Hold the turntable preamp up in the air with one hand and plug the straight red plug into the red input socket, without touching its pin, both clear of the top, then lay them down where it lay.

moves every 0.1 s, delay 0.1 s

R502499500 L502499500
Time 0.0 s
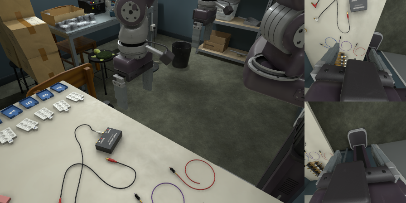C538 R550573445499600500559501581094e598466443 L489580358500600500559500580094e533468362

R502501500 L501501500
R502506500e500507500 L501505500e500507500
R501513500e500514500 L501512500e501514500
R501520500e500520500 L502519501e501520500
R501524500e498523500 L502524501e498523500
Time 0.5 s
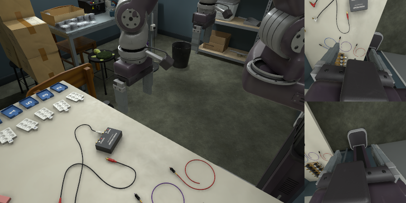C538 R550577445499600500559501581094e598469443 L489584358500600500559500580094e533471362

R502526501e498524500 L502525500e497524500
R502524501e498523500 L501524500e498523500
R502522500e500522500 L501521500e499522500
R502520500e500521500 L502520500e500522500
R502520500e500521500 L502520500e501521500
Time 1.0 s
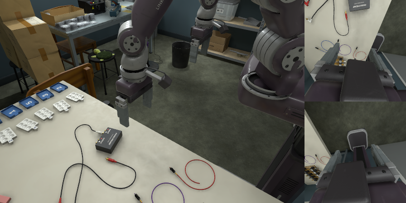C538 R550591445499600500559501581094e597483443 L489598358500600500559500580094e532486361

R501520500e500521500 L502519500e500521500
R501520500e500521500 L501519501e500521500
R501520500e501521500 L501520500e500521500
R502521500e500522500 L501521500e500522500
R502521500e500521500 L502520500e500522500
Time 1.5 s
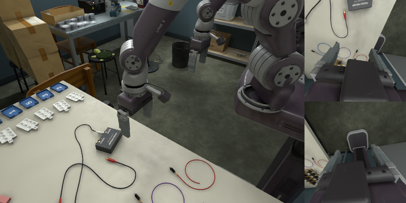C538 R550602445499600500559501581094e597494443 L489609358500600500559500580094e532497361

R502519500e501521500 L502519500e501521500
R501515501e504519500 L502515500e503519500
R501508501e504513500 L501508500e503512500
hold
hold
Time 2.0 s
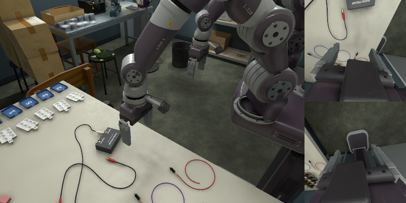C538 R550609445499600500559501581094e598502443 L489616358500600500559500580094e533504362

hold
hold
R501500500
L497503500500498500460
L487510499500495500460
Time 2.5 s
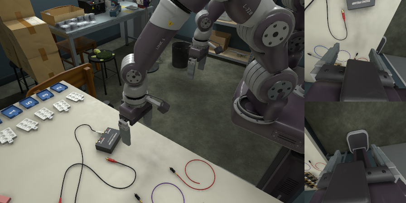C538 R550609445499600500559501581094e598502443 L488616358500600500559500581094e532505361

L476518498500492500460
L468524497500490501463
L466528496500489501500
L466530496500488501500
L470529497500488501500
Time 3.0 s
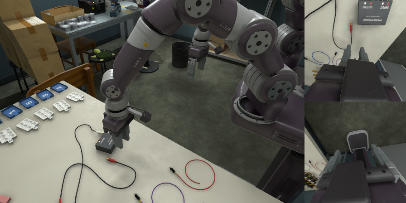C538 R550609445499600500559501581094e598502443 L474628356501600500545499589028e521516360

L477526498500490501500
L486519498500493501500
hold
L500501500
hold
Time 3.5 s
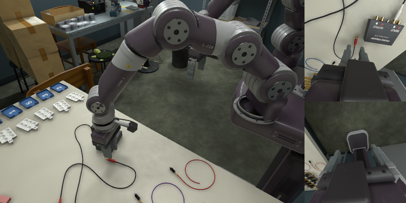C538 R550609445499600500559501581094e598502443 L465638355501600500533499594028e512529359

hold
hold
hold
L501498500
hold
L502498500
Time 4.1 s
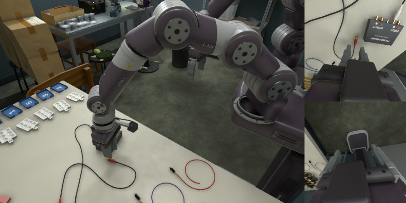C538 R550609445499600500559501581094e598502443 L465638355500600500534500594028e512529359

hold
hold
L501509500
L501519501
L501525501499500501500
L501524500
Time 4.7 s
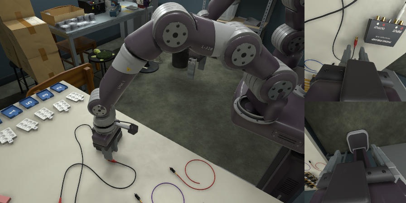C538 R550609445499600500559501581094e598502443 L465643355500600500534500594028e510533359

L501519500
L501513500
L501508500
L501504500
L501502500
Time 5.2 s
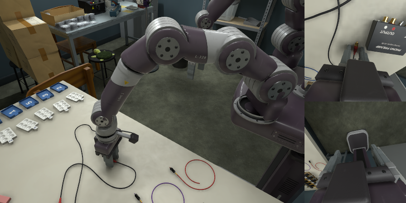C538 R550609445499600500559501581094e598502443 L465651355500600499534501594028e508538359

hold
hold
L502500500
L502499500
hold
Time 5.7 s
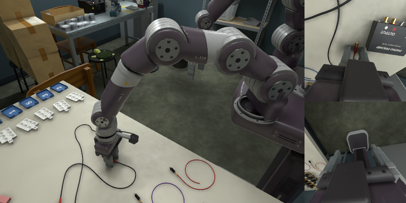C538 R550609445499600500559501581094e598502443 L465652355500600500534501594028e508539359

R502499500
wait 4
L502498500
L502497500
L502497500
hold
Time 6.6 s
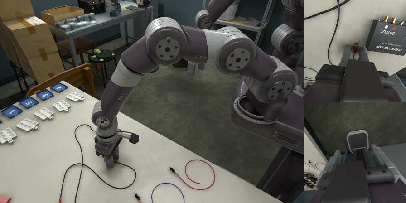C538 R550609445499600500559501581094e598502443 L465651355500600499534501594028e508538359

hold
hold
R501499500500500500460 L501498500500501500473
R502499500500500500460
R502499500500500500460 L501499500500500500500
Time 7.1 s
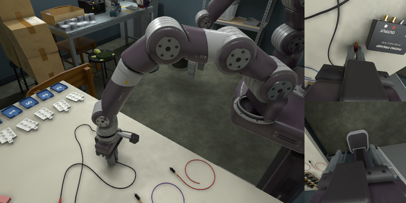C538 R550609445500600500559501581071e598502443 L465651355500600499534501594010e508538359

R502500500500500500471 L501499500
hold
hold
R498501496500496501500 L502492501500503500500
R494505487499488502500 L504481502500510500500
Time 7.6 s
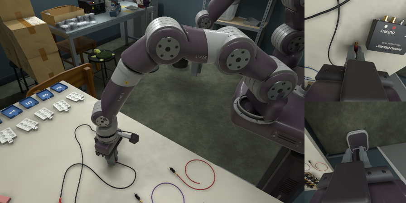C538 R550609445500600500559500581027e598502443 L465651355500600499534501594010e508538359

R489509478499481502500 L509474505500521500500
R487511472499476503500 L515474508500534500500
R486511472499476503500 L520480511500542500500
R487511474499478503500 L523486513500545499500
R489510477499480503500 L525492514500545499500
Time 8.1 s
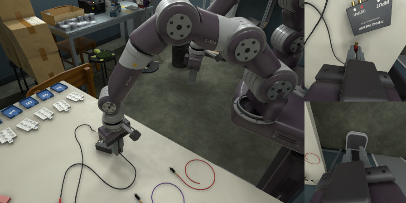C538 R543614432496600498526503597027e593506438 L471640359499600500578501563010e514527361

R490509478499481503500 L526496514500545500500
R490508479499481503500 L528498515500546500500
R490508479500482503500 L531500515500546499500
R489508479500482503500 L533502515500545499500
R489509478500481503500 L534504515501545500500
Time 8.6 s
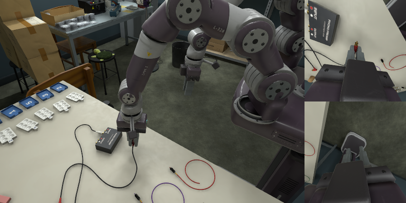C538 R538619421493600496492503600027e587511432 L485639367500600500599500485010e519520366

R488510476500479503500 L536509516501545500500
R487511473500477504500 L538515516500544500500
R486511473500476504500 L534519514500538500500
R487510475500478504500 L526520511500526499500
R491507482500484503500 L516517507500514500500
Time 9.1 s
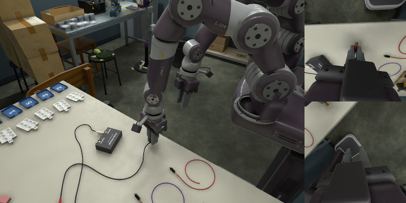C538 R530625407490599493453501588027e582518425 L503646375500600500562500421010e521520372

R496502491 L507511503501506500500
R500499498 L502504501
L501500500
hold
hold
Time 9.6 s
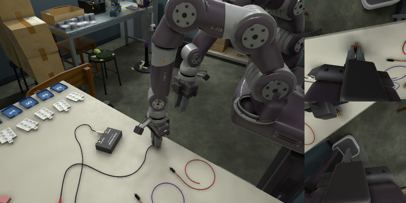C538 R529626404489599492445500583027e580520423 L505651376500600501555501416010e520525374

hold
hold
hold
R503499500
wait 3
L501499500500500500540
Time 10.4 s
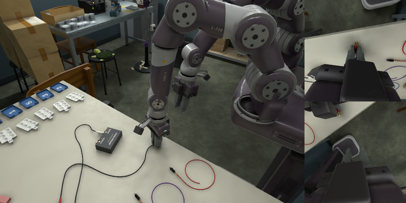C538 R529626404488599492445500583027e581520423 L505651376500600501555501417010e520525374

L501500500500500500540
L501500500500500500540
L501499500500500500527
hold
hold
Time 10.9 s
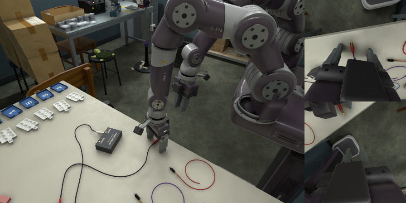C538 R529626404488599492445500583027e581520423 L505651376501600501555501417077e520525374

L501494500
L500486499
L495477496499491500500
L487471492499475500500
R497499495 L479469486500462500500
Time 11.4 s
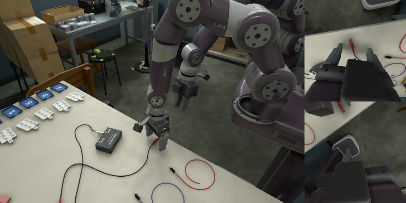C538 R529626404488599492445500583027e581520423 L503644375500600501563500422077e523518372

R488500486 L473472482500456500500
R481502477 L468477478499453500500
R476505471 L463481476499452499500
R475508470500500501500 L459484474499453500500
R475510470 L457487472499453500500
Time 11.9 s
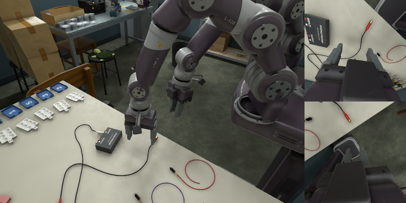C538 R522627395489599492445500583027e577526418 L489633365500600501599500484077e524514365

R476512471 L456489471499453500500
R478514473 L456492471500453501500
R482513478 L460494474499457501500
R487511483 L468496479499464501500
R492507490 L479498486499476501500
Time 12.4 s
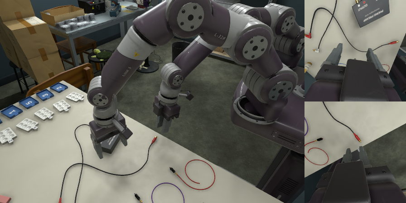C538 R508635379489599493445500583027e569545409 L464628349501600500573499568077e515524356

L492499494500489501500
hold
hold
R502499500
hold
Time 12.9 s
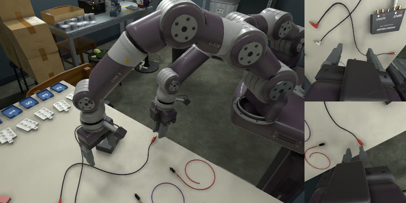C538 R507636378488599492445500583027e569547408 L461628346500600500561500579077e514526355

hold
hold
hold
hold
hold
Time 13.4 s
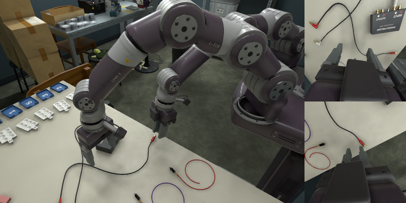C538 R507636378488599492445500583027e569547408 L461628346500600500562500579077e514526355

hold
hold
hold
hold
hold
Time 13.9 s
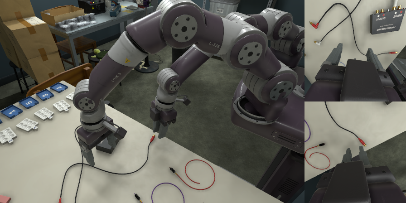C538 R507636378488599492445500583027e569547408 L461628346500600500562500579077e514526355

hold
hold
hold
hold
hold
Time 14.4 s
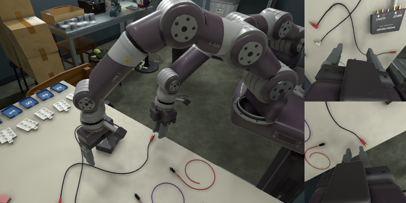C538 R507636378488599492445500583027e569547408 L461628346500600500562500579077e514526355

hold
hold
hold
hold
hold
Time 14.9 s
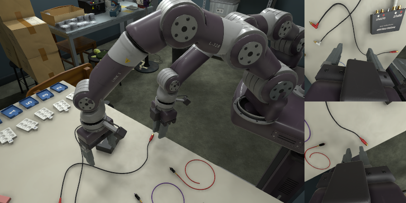C538 R507636378488599492445500583027e569547408 L461628346500600500562500579077e514526355

hold
hold
hold
hold
hold
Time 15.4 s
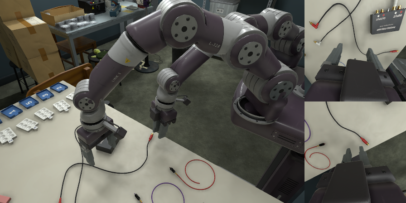C538 R507636378488599492445500583027e569547408 L461628346500600500562500579077e514526355

hold
hold
hold
R501500501500499500500
R498502502500492500500
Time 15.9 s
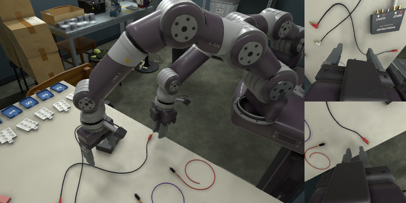C538 R507636378488599492445500583027e569547408 L461628346500600500562500579077e514526355

R495504504499485501500
R492508505499480501500
R491513505499477501500
R492516503498479501500
R495517502498484502500
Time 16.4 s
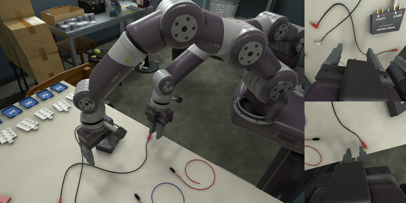C538 R503641380491599488421500562027e565555411 L461628346500600500562500579077e514526355

R498515500499491502500
R500512499500497501500
R501508499
R501505499
hold
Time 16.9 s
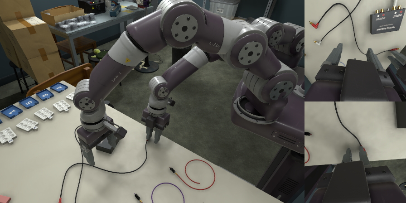C538 R501647379491599486415499552026e564560411 L461628346500600500562500579077e514526355

hold
R500499500
R499493501498498500500
R493490504494495502500
R489490507492494503500
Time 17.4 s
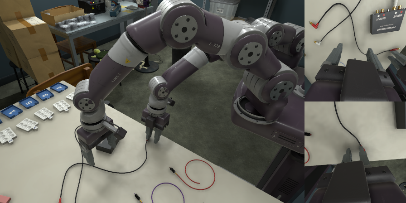C538 R500646379490598485414499552027e564560411 L460628346500600500562500579077e514526355

R493493506494495503500
hold
R501498500
L501499499
R502500500500500500540
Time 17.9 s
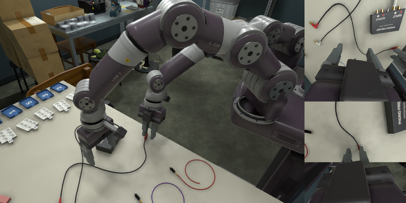C538 R497643381488597477411500546027e563559415 L461628346500600500562500579077e514526355

R503504501500500500540
R503509501500501500534
R503510501
R502508500
R502505500
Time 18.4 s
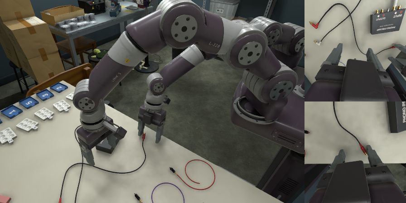C538 R497647381488597477411500546069e563562415 L460628346500600500562500579077e514526355

hold
hold
R501498497
R501497494
R501498495
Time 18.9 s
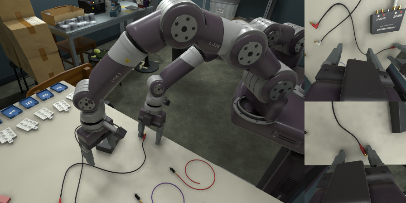C538 R497648381488597477411500547069e563563415 L460628346500600500562500579077e514526355

hold
hold
hold
hold
R502498501500500500460
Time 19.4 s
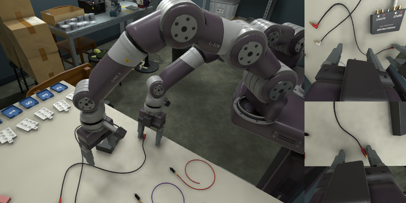C538 R497648380488597477411500547069e563563414 L460628346500600500562500579077e514526355

R502498501500500500460
R502499501500500500460
R502499501500500500472
hold
hold
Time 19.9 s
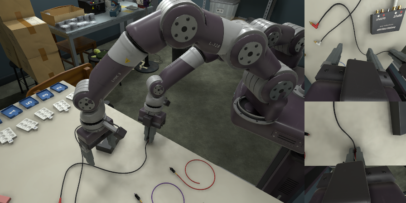C538 R497648380489597477411501547010e563563414 L460628346500600500562500579077e514526355

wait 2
R501485501497505503500
R500469503494512505500 L501499500500498500500
R496454506490522507500 L502498501500488500500
R491447508486530508500 L502498501500477500500
R484444511482533508500 L502498500499469500500
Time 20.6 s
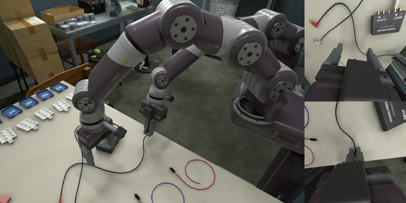C538 R495634381475592471425500566010e567543418 L460628346500600500552500585077e514526355

R478445514480533508500 L501499500499465500500
R473448516478532507500 L501499500500463500500
R469450518476530507500 L501499500500463501500
R466454519474528507500 L502499501500464501500
R463455520472526507500 L502499505500465500500
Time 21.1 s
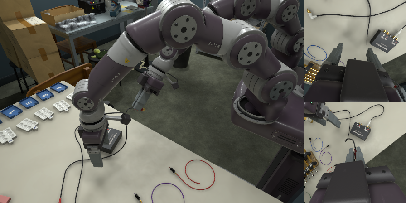C538 R483609388447576462467523592010e572531425 L460628346500600499496501600077e514526355

R460458520471524506500 L503500518500465500500
R457460520470522506500 L503501531500465500500
R455464520468520506500 L502503540500465500500
R454466521467519506500 L500504543500465500500
R455470519469516504500 L498506544500464500500
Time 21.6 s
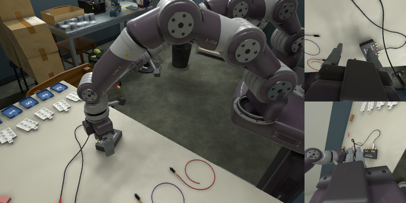C538 R461588399424548457501568573010e570537432 L461629357501600499437501578077e514526361

R459475516472513502500 L497506542500465500500
R475485510482507502500 L497506535501472501500
R492493503493503502500 L497505526501481501500
L500502514500490500500
L501499505
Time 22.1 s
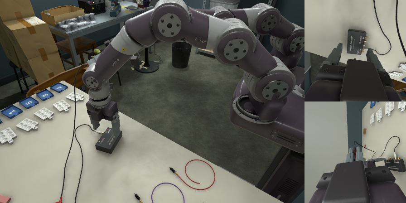C538 R444578405415529457510591541010e562549435 L458633377501600499406501534077e512530372

hold
hold
hold
hold
hold
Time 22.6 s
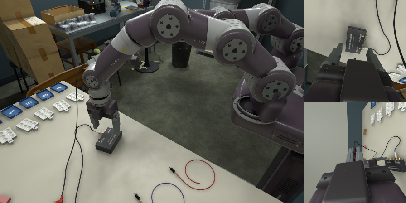C538 R444578405414529457510591541010e562549435 L458633378501600499405501531077e511531373

R504498500
hold
R503499500
hold
hold
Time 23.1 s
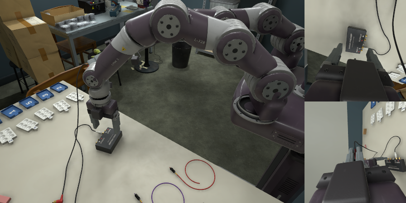C538 R444578405414529457510591541010e562549435 L458633378501600499405501531077e511531373

hold
hold
hold
hold
hold
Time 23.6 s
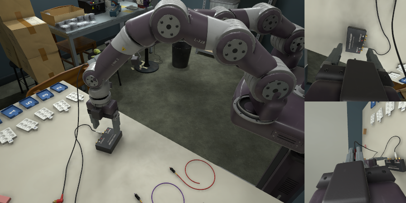C538 R444578405414529457510591541010e562549435 L458633378501600499405501531077e511531373

hold
hold
hold
hold
hold
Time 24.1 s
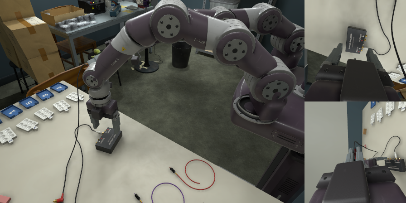C538 R444578405414529457510591541010e562549435 L458633378501600499405501532077e511531373

hold
hold
hold
hold
hold
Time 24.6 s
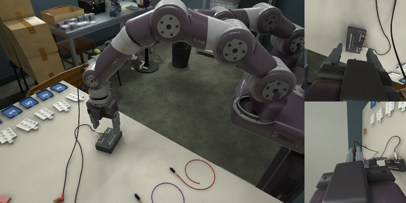C538 R444578405414529457510591541010e562549435 L458633378501600499405501532077e511531373

hold
hold
hold
hold
hold
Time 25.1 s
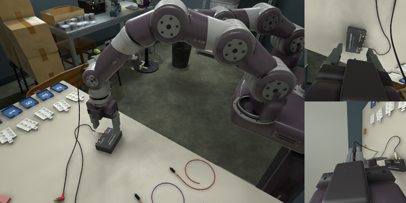C538 R444578405414529457510591541010e562549435 L458633378501600499405501532077e511531373

hold
hold
hold
hold
hold
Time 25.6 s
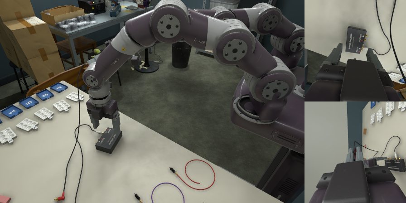C538 R444578405414529457510591541010e562549435 L458633378501600499405501532077e511531373

hold
hold
hold
hold
hold
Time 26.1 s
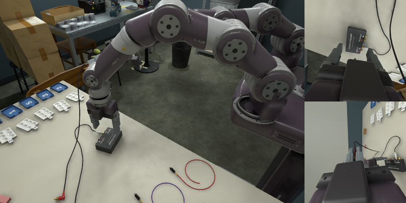C538 R444578405414529457510591541010e562549435 L458633378501600499405501532077e511531373

hold
hold
hold
hold
hold
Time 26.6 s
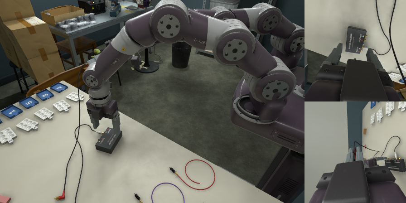C538 R444578405414529457510591541010e562549435 L458633378501600499405501532077e511531373

L502508500501500501500
L503518500502500501500
L503523499502500501500
L502521500
L502517500
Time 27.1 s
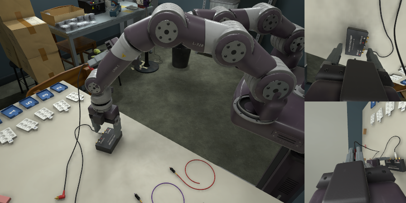C538 R444578405414529457510591541010e562549435 L458640378500600501405500531077e509536372

L501513501
L501508500
L501504500
L502501500
hold
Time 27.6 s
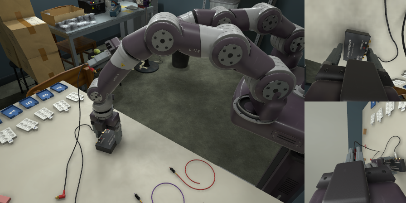C538 R444578405414529457510591541010e562549435 L458646378500600501405500532077e508539372

hold
L501499500
hold
hold
hold
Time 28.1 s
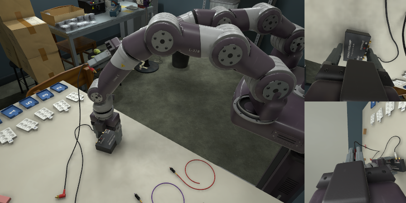C538 R444578405414529457510591541010e562549435 L458646378500600501405500532077e508539372

hold
hold
hold
hold
hold
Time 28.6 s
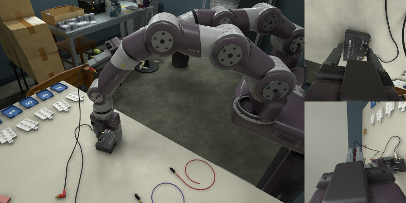C538 R444578405414529457510591541010e562549435 L458646378500600501405499532077e508539372

hold
hold
hold
hold
hold
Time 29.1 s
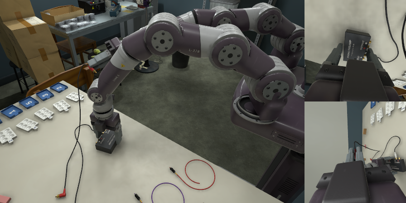C538 R444578405414529457510591541010e562549435 L458646378500600501405499532077e508539372

hold
hold
hold
hold
hold
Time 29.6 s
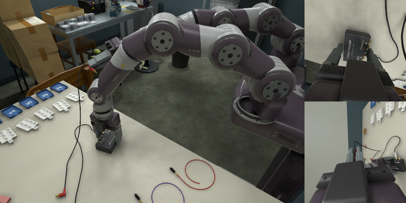C538 R444578405414529457510591541010e562549435 L458646378500600501405499532077e508539372

hold
hold
hold
hold
hold
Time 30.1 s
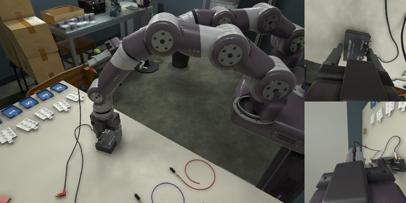C538 R444578405414529457510591541010e562549435 L458646378500600501405499532077e508539372

hold
hold
hold
hold
hold
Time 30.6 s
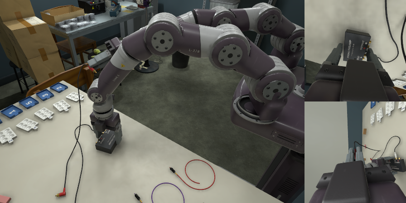C538 R444578405414529457510591541010e562549435 L458646378500600501405499532077e508539372

hold
hold
hold
hold
hold
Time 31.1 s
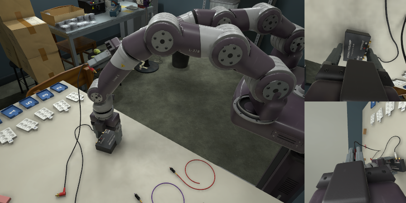C538 R444578405414529457510591541010e562549435 L458646378500600501405499532077e508539372

hold
hold
hold
hold
hold
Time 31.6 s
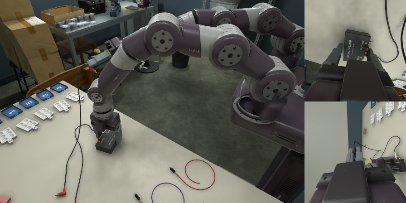C538 R444578405414529457510591541010e562549435 L458646378500600501405499532077e508539372

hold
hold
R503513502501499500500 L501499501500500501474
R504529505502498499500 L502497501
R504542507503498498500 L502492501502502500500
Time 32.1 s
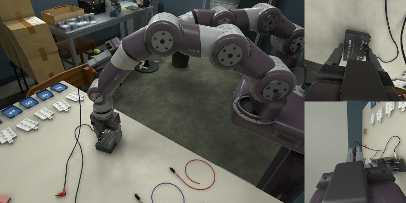C538 R445580405415529457510590542010e562550435 L458646378499600502405499532065e508539372

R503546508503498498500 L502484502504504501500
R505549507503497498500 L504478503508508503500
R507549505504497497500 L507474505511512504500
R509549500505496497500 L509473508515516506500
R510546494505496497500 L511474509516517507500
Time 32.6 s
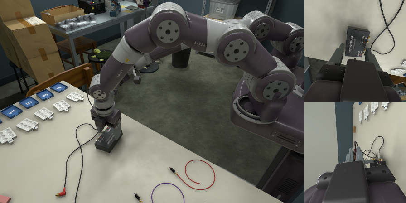C538 R445605409418536455512587548010e560566438 L459638379496599512409491542065e511531369

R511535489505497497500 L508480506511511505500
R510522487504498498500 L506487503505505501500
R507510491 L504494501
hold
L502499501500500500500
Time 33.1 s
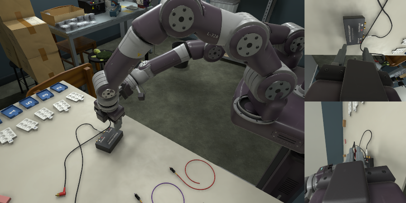C538 R449622404422543454513583555010e560575435 L463630382493596528419478554051e516524365

hold
hold
L501499500499499500525
R502499505 L498503497494496498500
R502499511 L495508494489492495500
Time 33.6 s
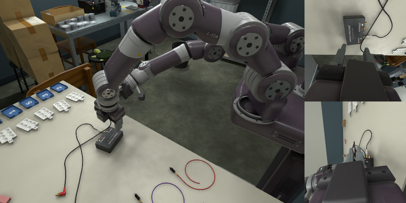C538 R449622404422543454513583555010e560575436 L463630382493596527418478553071e516524366

R502499515 L492514493485489494500
R503498515 L493520493483488495500
R503498512 L496523495486491497500
R502498508 L498523497492494499500
R503498504 L500519499
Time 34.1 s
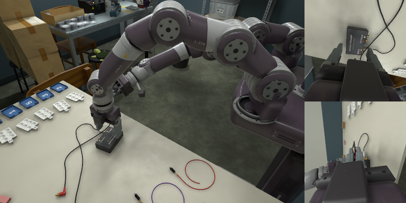C538 R449622411422543454513583555010e560575439 L459640379500600502409499541076e510535372

R503498501 L501514499499499500500
L501508500
L501504500
hold
L502500500
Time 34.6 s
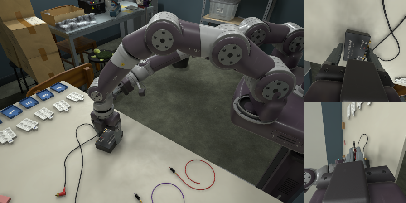C538 R449622411422543454513583555010e560574440 L459646379500600501408500539076e508539373

hold
hold
L501499500500500500460
L501499500500500500460
L501499500500500501460
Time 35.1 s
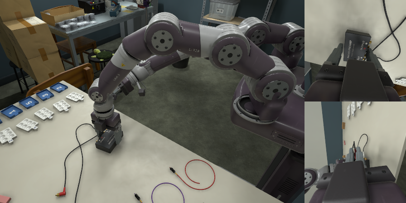C538 R449622411422543454513583555010e560574440 L459646379500600501408500539066e508539373

L502499500500500500490
L501499500499500500490
L501499500499500500490
L502498500500500500490
L502493501502501500490
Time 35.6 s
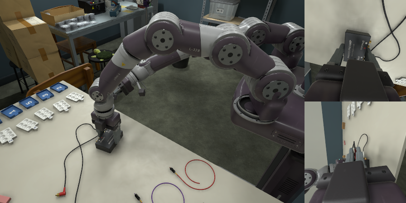C538 R449622411422543454513583555010e560574440 L459646379499600500408499540065e508539373

L503485501503502500500
R502498498 L503477503507505502500
R502498495 L506473505511508504500
R502498491 L507473506513510505500
R501498489 L508475506513510505500
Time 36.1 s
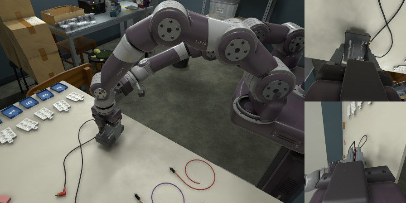C538 R449622410422543453513583555010e560575439 L460637380496599512412490547065e511532370

R501499489 L507479505511508504500
R501499491 L506484504508506503500
L504491503
L502495501502501501500
hold
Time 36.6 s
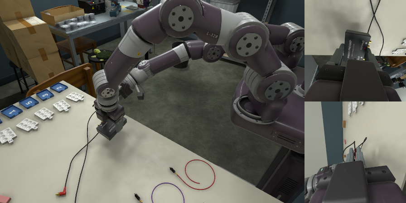C538 R448621405422543454513583555010e559575436 L462630382492596526419479554065e516524366

L502498500
hold
hold
R503499498500500499500
R503500496499500498500
R505502493
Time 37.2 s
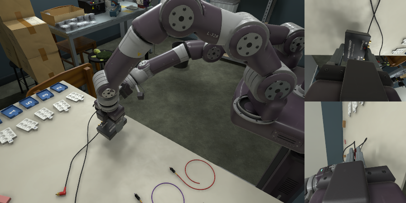C538 R448622405423543453514583555010e559575436 L462630382492596527419478554065e516524366

R508502492499499499500
R508501494
hold
hold
hold
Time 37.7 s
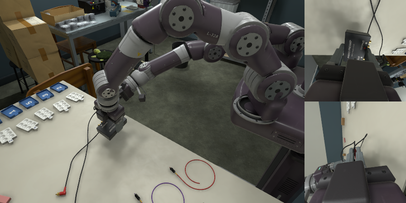C538 R450623402424544452515583554010e560575435 L462630382492596527419478554065e516524366

R503498499
R504498498
R506498497
R508499497500499500500 L501498501
R508499496 L500498501
R508499496500499499500 L499497502501499501500
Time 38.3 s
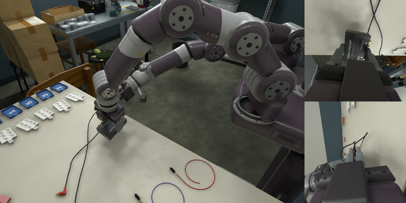C538 R451623401424544452514583554010e561574435 L462630382492596527419478554065e516524366

R509500495500498499500 L497497503501498501500
R511501494 L496497503501497502500
R511501493 L495497504
R510500493499499499500 L494496504502497503500
R509501493498496498500
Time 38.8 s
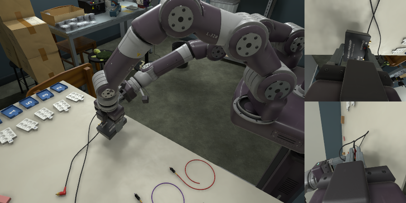C538 R453623400424544453514582555010e562572434 L462630383492596528419478554065e516525366

R507501494498494497500 L495496503501497502500
R505501496499496498500 L498497502500498501500
R503500498500500500500 L500497500499499501500
R501499500500502501500 L503498499499500500500
R500498502500502501500 L505498498
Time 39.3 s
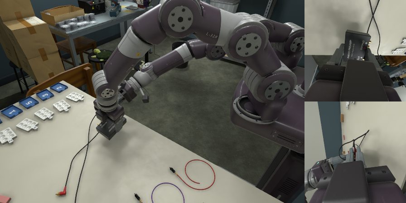C538 R453624400425545451514583554010e562572434 L462630382492596527419478554065e516524366

L505499499500501499500
R499498503
hold
hold
R502498500500500500500
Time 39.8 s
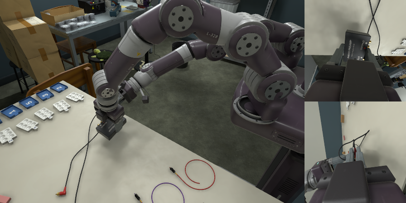C538 R453624400425545451514583554010e562573434 L462630382492596527418478553065e516524366

hold
hold
R501498501
hold
R502498500500500500500
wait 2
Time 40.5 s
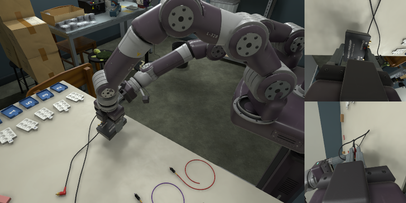C538 R454624399426545451515583554010e562572434 L462630382493596527419479554065e516524366

hold
R502498500500500500500
hold
hold
hold
R502499500500500501514
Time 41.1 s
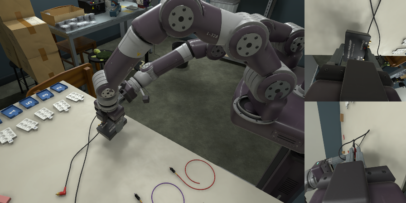C538 R454624399426546451515583554010e561572434 L462630382493596527419479554065e516524366

hold
R502499501
R507494505500501501500
R513490510 L500498501500499501500
R518487513 L500498500499497500500
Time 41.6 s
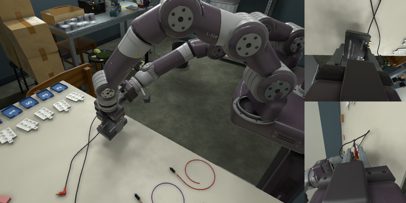C538 R455623400425545452514583554024e562571434 L463630382493596527419479554065e516524366

R521488514 L499500498496495499500
R525489518 L497504496493493498500
R528490524 L495508495491491498500
R527491525 L494513494489489497500
R523493523 L494517494487487497500
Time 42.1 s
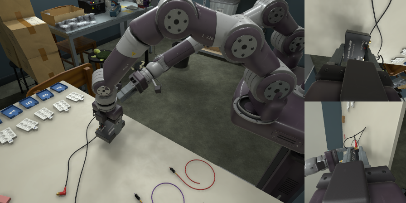C538 R468617412424544452514583554024e573559440 L460634380495599513411490544065e513528369

R516495514 L495522495488488498500
L497525496490490500500
L499520497494494501500
L500512499
L501505500
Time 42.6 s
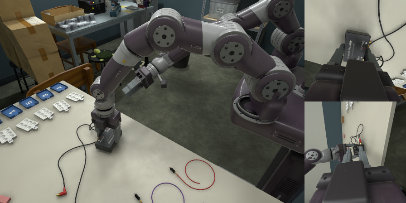C538 R471616415425545452514583554024e576557442 L458646378496600498405497532065e509537373

R502499501499500500500 L502502500500500500500
R502499501 L502500500
hold
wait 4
R500498500
hold
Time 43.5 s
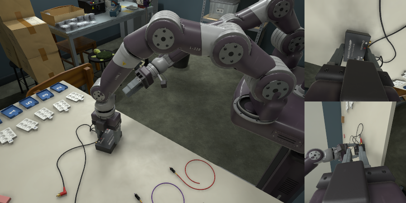C538 R472616416425544451514583554024e576557443 L458646378496600498405497532065e509538373

hold
hold
L501498500
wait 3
L501499500500500500515
hold
hold
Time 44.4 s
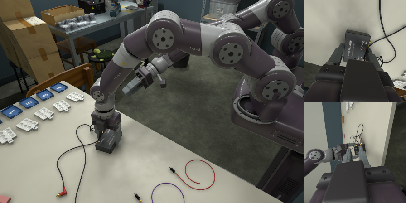C538 R471616416425544451514583554024e575557442 L458646378497600498405498531080e509538373

hold
L502497500
L502491501
L502484501
L503472501
L503462500
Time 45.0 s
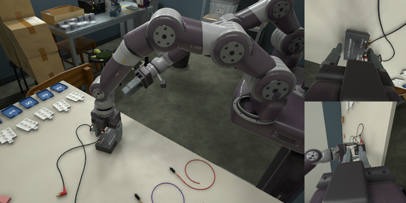C538 R471616416425544451514583554024e575557442 L458643378497600498405497532080e510536373

L502459500
L501464500
L501479501
hold
hold
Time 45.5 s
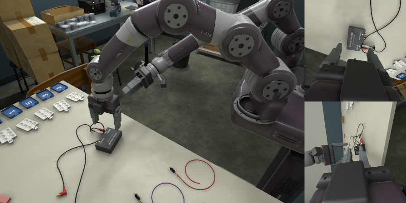C538 R471616416425544451514583554024e575557443 L459627378496600498405497532080e515525373

L502499500
hold
hold
hold
hold
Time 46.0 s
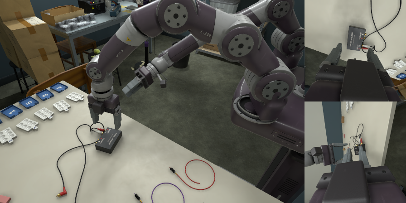C538 R471616416425544451514583554024e575557442 L459627378497600498405497532080e515525373

hold
hold
hold
hold
hold
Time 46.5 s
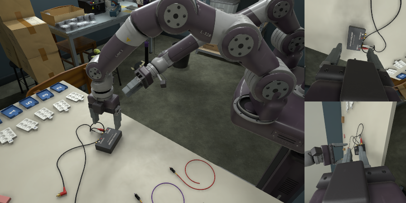C538 R471616416425544451514583554024e575557443 L459627378497600498405498532080e515525373

hold
hold
hold
hold
hold
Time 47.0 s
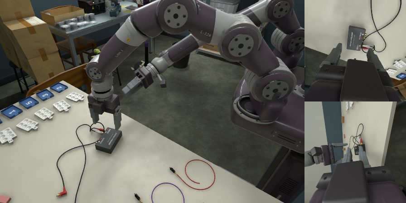C538 R471616416425544451514583554024e575557443 L459627378497600498405498532080e515525373

done
